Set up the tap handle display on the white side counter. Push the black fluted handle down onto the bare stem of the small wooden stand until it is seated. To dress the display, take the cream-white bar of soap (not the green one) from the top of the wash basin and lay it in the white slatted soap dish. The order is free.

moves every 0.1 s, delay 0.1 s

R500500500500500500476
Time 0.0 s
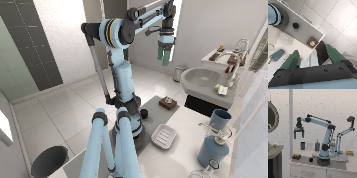C531 R537549399500600500495500600094

R496506495500500501500
R489516487500500502500
R483525480500500503500
R480531475500500503500
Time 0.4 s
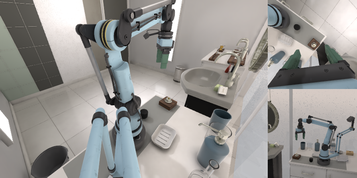C531 R533555395498600500495500600070

R478534472499500504500
R477533472499500505500
R477533473500500505500
R478534473500500505500
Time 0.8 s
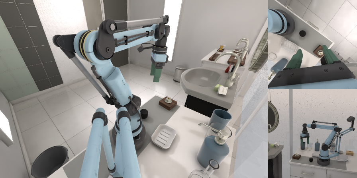C531 R523570383491600500495499600070

R479536474499500506500
R480538476499500505500
R483540481499500504500
R487543485499500504500
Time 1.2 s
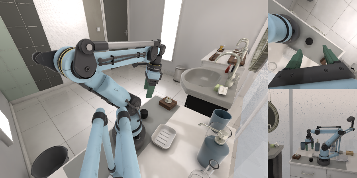C531 R515587372484599499495500600070

R491542489500500503500
R495539494500500502500
R498528498
hold
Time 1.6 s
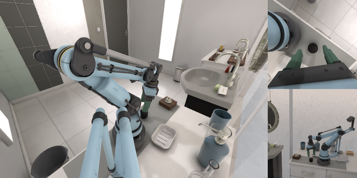C531 R512603369481598499495500600070

R501502500
hold
hold
R500506500
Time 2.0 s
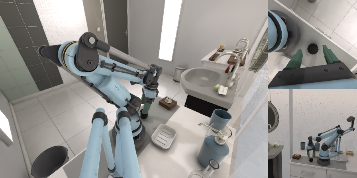C531 R512604369481598499495500600070

R500516501
R501524501
R501527500500500500460
R500524500500500500460
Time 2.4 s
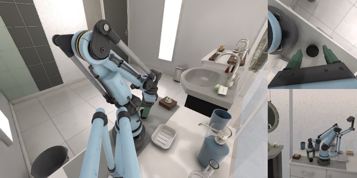C531 R512613369481598499495500600070

R500519500500500500460
R500512500
R500505500500500500460
R500500500500500500460
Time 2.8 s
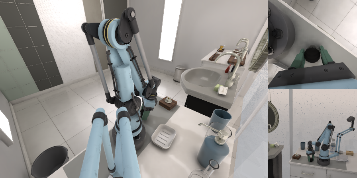C531 R512618369481598499495500600047

R500500499500500500490
R500500500500500500490
R500500500500500500490
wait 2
R501488501
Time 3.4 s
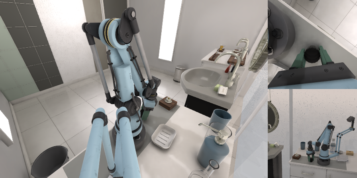C531 R512618369481598499495500600047

R503475502
R507467504
R513460509
R522461515
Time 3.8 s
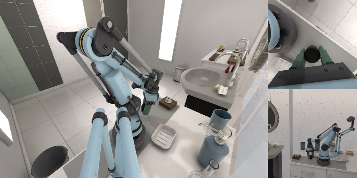C531 R516605371481598499495500600047

R532471521
R539484526
R542493529
R542497529
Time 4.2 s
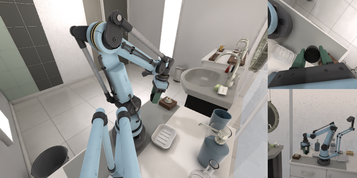C531 R531597382480598499495500600047

R543498529
R542500528
R540503527
R531509521
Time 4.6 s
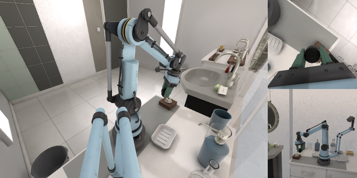C531 R549597394480598499495500600047

R518515513
R509514506
R503507502
hold
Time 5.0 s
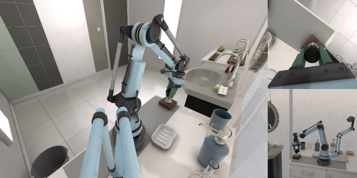C531 R555602398481598499495500600047

hold
hold
R500502500
R500504500
R500503500
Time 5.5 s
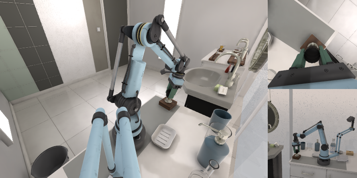C531 R554603398481598499495500600047

R500501500
R499501500
hold
R498500500
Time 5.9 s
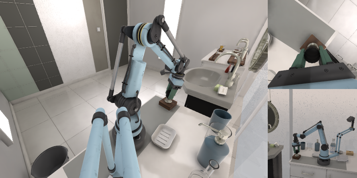C531 R554603398481598499495500600047

R497500500
R499500500
R501500500
R502501500
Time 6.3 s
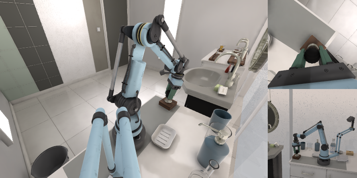C531 R554604398481598499495500600046

R501501500
hold
hold
R500504500
R500507500
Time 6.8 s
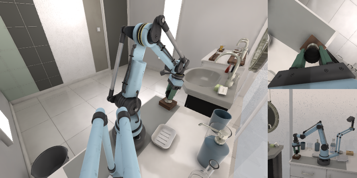C531 R554604398481598499495500600046

R500508500
R500508500
R501508500
hold
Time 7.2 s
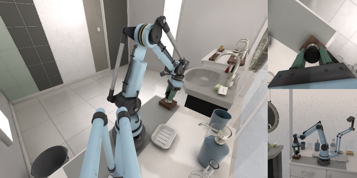C531 R554606398480598499495500600047

R501504500
R500500500
R500497500
R500494500
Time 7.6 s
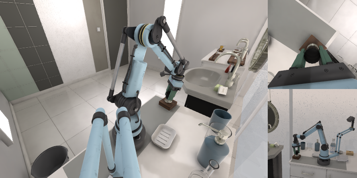C531 R554606398481598499495500600046

hold
hold
hold
R500500500
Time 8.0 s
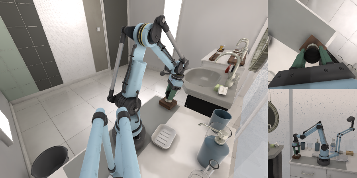C531 R554605398481598499495500600046

R500502500500500500520
hold
R501500500
hold
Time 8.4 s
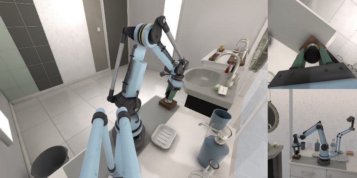C531 R554606398481598499495500600051

hold
hold
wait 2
R502483500
R506466500
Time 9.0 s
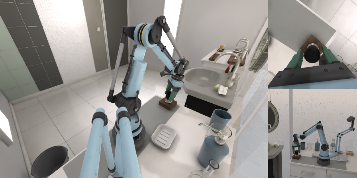C531 R554605398481598499495500600066

R517458500501499498500
R530460500502499494514
R549475501503497486500
R563493502505495479500
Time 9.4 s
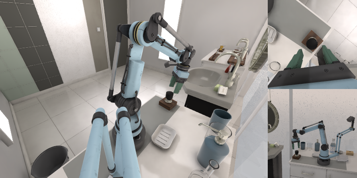C531 R564588398487599501493498600066

R568501502506494475500
R566502502507494474500
R563503504507494474500
R561503505507494474500
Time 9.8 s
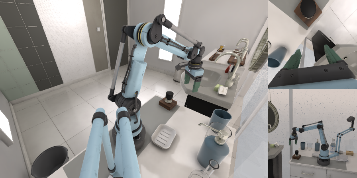C531 R592588399522597510483493598080

R559503507507494474500
R558503510507493473500
R558504513507493473500
R556505515507494474500
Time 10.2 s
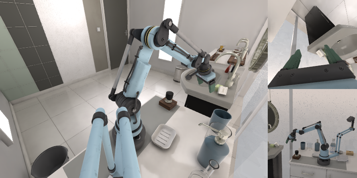C531 R617590402554581523471492595080

R558507517507494473500
R557508520507494474500
R557509523507494475500
R556510524506495477500
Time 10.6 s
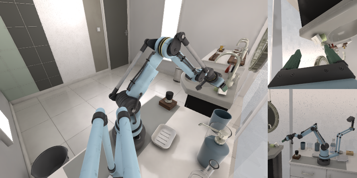C531 R642593411577552536460496591080

R549511522504496483500
R539511518503498490500
R523507511
hold
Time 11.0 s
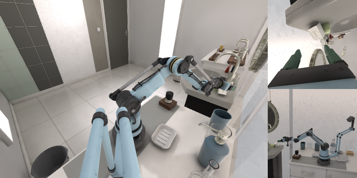C531 R661597419584533542455500589080

hold
hold
R510505505499496501500
R519509509499492502500
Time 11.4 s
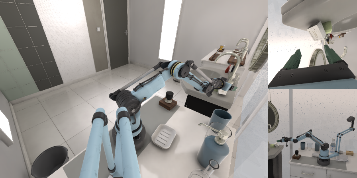C531 R662597420584533543455500589080

R520510509499492502500
R516509508499494501500
R509508505499496501500
R503507501
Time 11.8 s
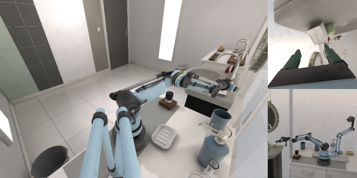C531 R670601424578536551446500584080

R499506497
R497504495
R497502494
R496500494500499500500
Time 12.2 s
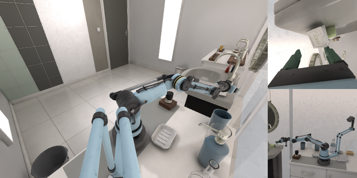C531 R670603422578536551445500583080

R491497495499494501500
R485494499498488502500
R481496504498484503500
R480499506498484502500
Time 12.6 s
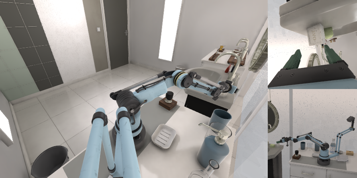C531 R665602421570539560435500576080

R487500505499490501500
hold
hold
hold
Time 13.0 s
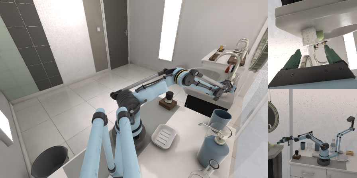C531 R660602423562540567427500568080

R502512502
R504522504
R505522504
R504517503
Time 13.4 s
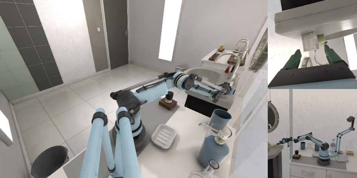C531 R662609424562540567427500568080

R502510502
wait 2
R500500500500500500492
hold
R500499500
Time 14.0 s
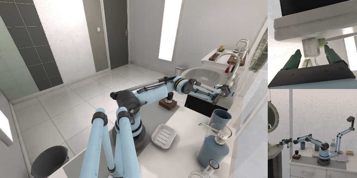C531 R662611425562540567427500568080

hold
R500500500500500500492
R500500500500500500492
R500500500500500500492
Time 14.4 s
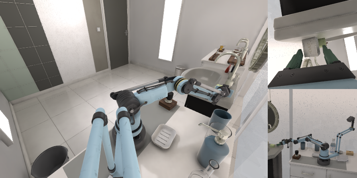C531 R662611425562540567427500568064

R500500500500500500492
R500500500500500500492
R500500500500500500492
R500500500500500500492
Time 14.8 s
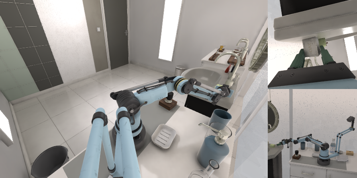C531 R662611425562540567427500568048

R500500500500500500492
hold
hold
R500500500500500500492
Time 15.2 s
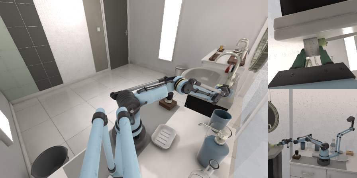C531 R662611425562540567427500568045

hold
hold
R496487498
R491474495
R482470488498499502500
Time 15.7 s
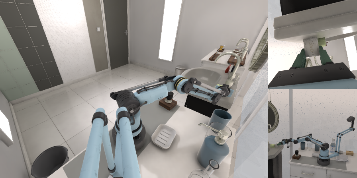C531 R661607424562540567427500568046

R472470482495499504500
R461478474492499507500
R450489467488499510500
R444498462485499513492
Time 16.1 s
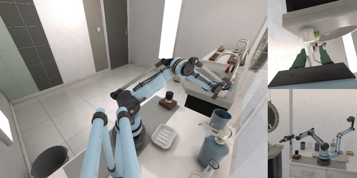C531 R647597415558551564426501567037

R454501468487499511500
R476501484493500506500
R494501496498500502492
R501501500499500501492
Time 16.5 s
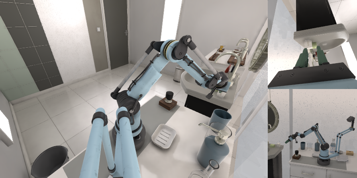C531 R632596404551566555426501567029

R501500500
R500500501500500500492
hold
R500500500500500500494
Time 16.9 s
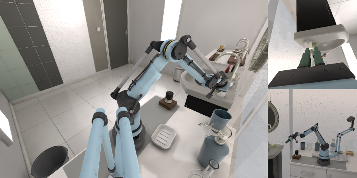C531 R632597405551566555426501567015

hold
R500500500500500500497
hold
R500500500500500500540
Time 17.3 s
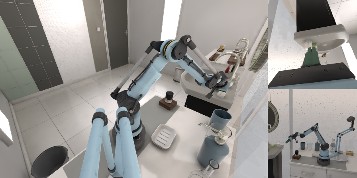C531 R632597405550567555426501567002

R509503505502501498540
R521507511506501495540
R530510517510501492540
R537511521513503489540
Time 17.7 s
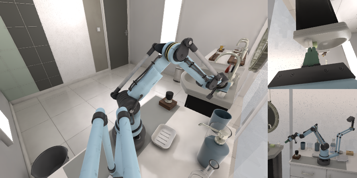C531 R638599408554560558426501567003

R536510520512503489540
R531509517510502491540
R520507511507501494540
R508503505503501498538
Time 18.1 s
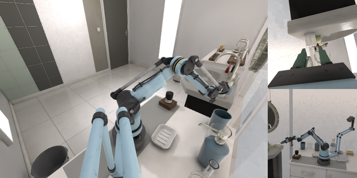C531 R652603416564542565429500570042

hold
R500499500500500500500
hold
R500500500
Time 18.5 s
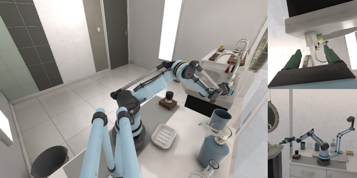C531 R653603416564541565429500570080

hold
hold
R508510510500498500500
R517519519500496500500
R518519520
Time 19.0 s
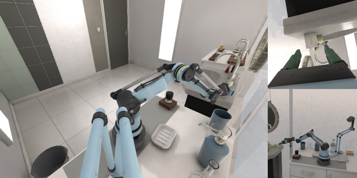C531 R657607420562541567427500568080

R514514515500498500500
R508508509
hold
hold
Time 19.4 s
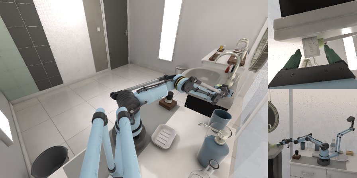C531 R661611425561541568426500567080

R500500499500500500492
hold
R500499500
hold
R500500500500500500492
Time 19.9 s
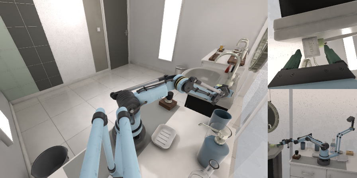C531 R661611425561541568426500567072

hold
R500500500500500500492
hold
R500500500500500500492
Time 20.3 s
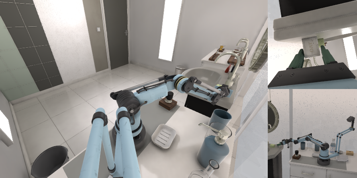C531 R661611425561541568426500567056

hold
R500500500500500500492
hold
hold
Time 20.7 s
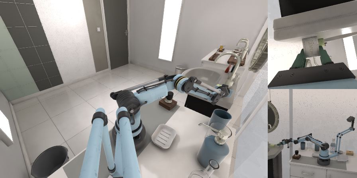C531 R661611425561541568426500567045

hold
R496488498500500500492
R491475495499500500500
R481469487497500502500
R469468480495500504500
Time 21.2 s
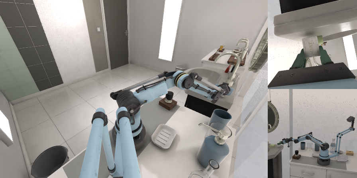C531 R658604423561542568426500567045

R457479471491500507500
R449491465488499510500
R445499462485499513500
R443502461483499514500
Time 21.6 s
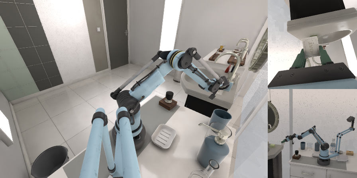C531 R638596410555558561425501567045

R443503460482499515500
R442503459482499516500
R443502459481499516500
R442501459480498516500
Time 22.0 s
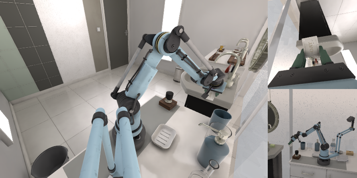C531 R613597392539582543424502565045

R442501459480498517500
R441501457480499517500
R442500458481499516500
R441499458481499516500
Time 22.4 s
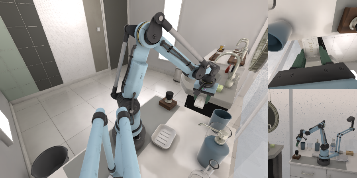C531 R588598374517597517422502563045

R441498458480499517500
R442497458481499516500
R442497458482499515500
R442497459483499514500
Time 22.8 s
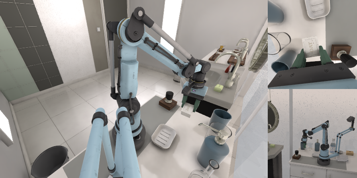C531 R563597356494599490421501562045

R443501460484499514500
R448508463486499512500
R463520473491500508500
R479528485496500504500
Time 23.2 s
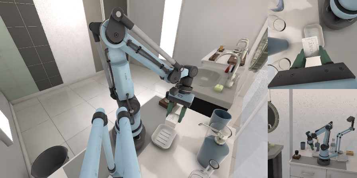C531 R540600340477593470420500560045

R492520495
R498507499
hold
R500500500
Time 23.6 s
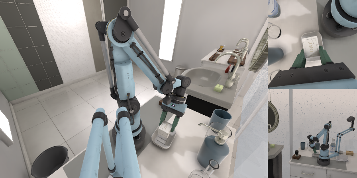C531 R536607338475592468420500560045

hold
R500501500
R500511501
R501522502
R501523502
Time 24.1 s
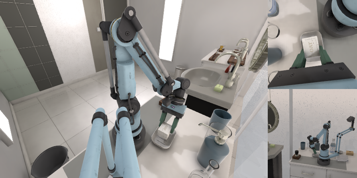C531 R536612338475592468420500560045

R500518501500500500510
R500511500500500500509
hold
hold
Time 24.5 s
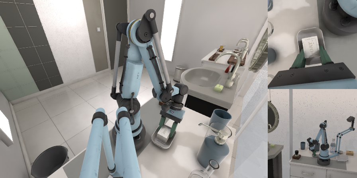C531 R536617339475591468420500561045

hold
hold
hold
hold
R500489500
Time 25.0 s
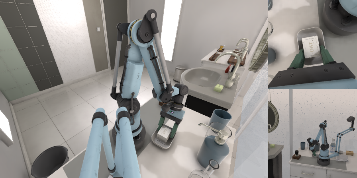C531 R537617338475591468420500560054

R500476501500500500540
R501466501
R501461501
R501459502
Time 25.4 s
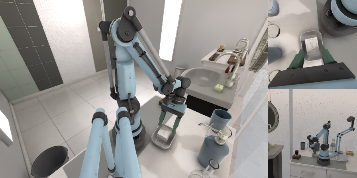C531 R537604339475592468420500560071

R502459503
R502464502
R502471502
R501483501
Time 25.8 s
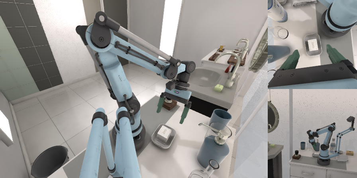C531 R538588340475592468420500561094

hold
R500499500
hold
hold
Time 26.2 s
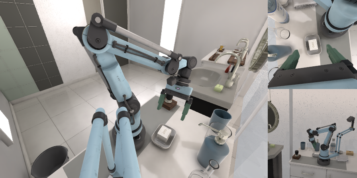C531 R538587340475592468420500560094

hold
hold
hold
hold
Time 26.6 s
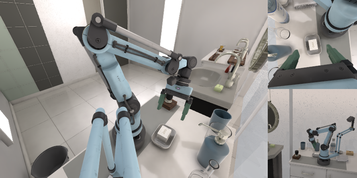C531 R538587340475591468420500560094

hold
hold
hold
hold
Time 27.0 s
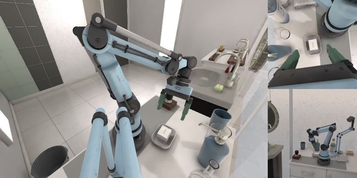C531 R538587340475591468420500560094

done
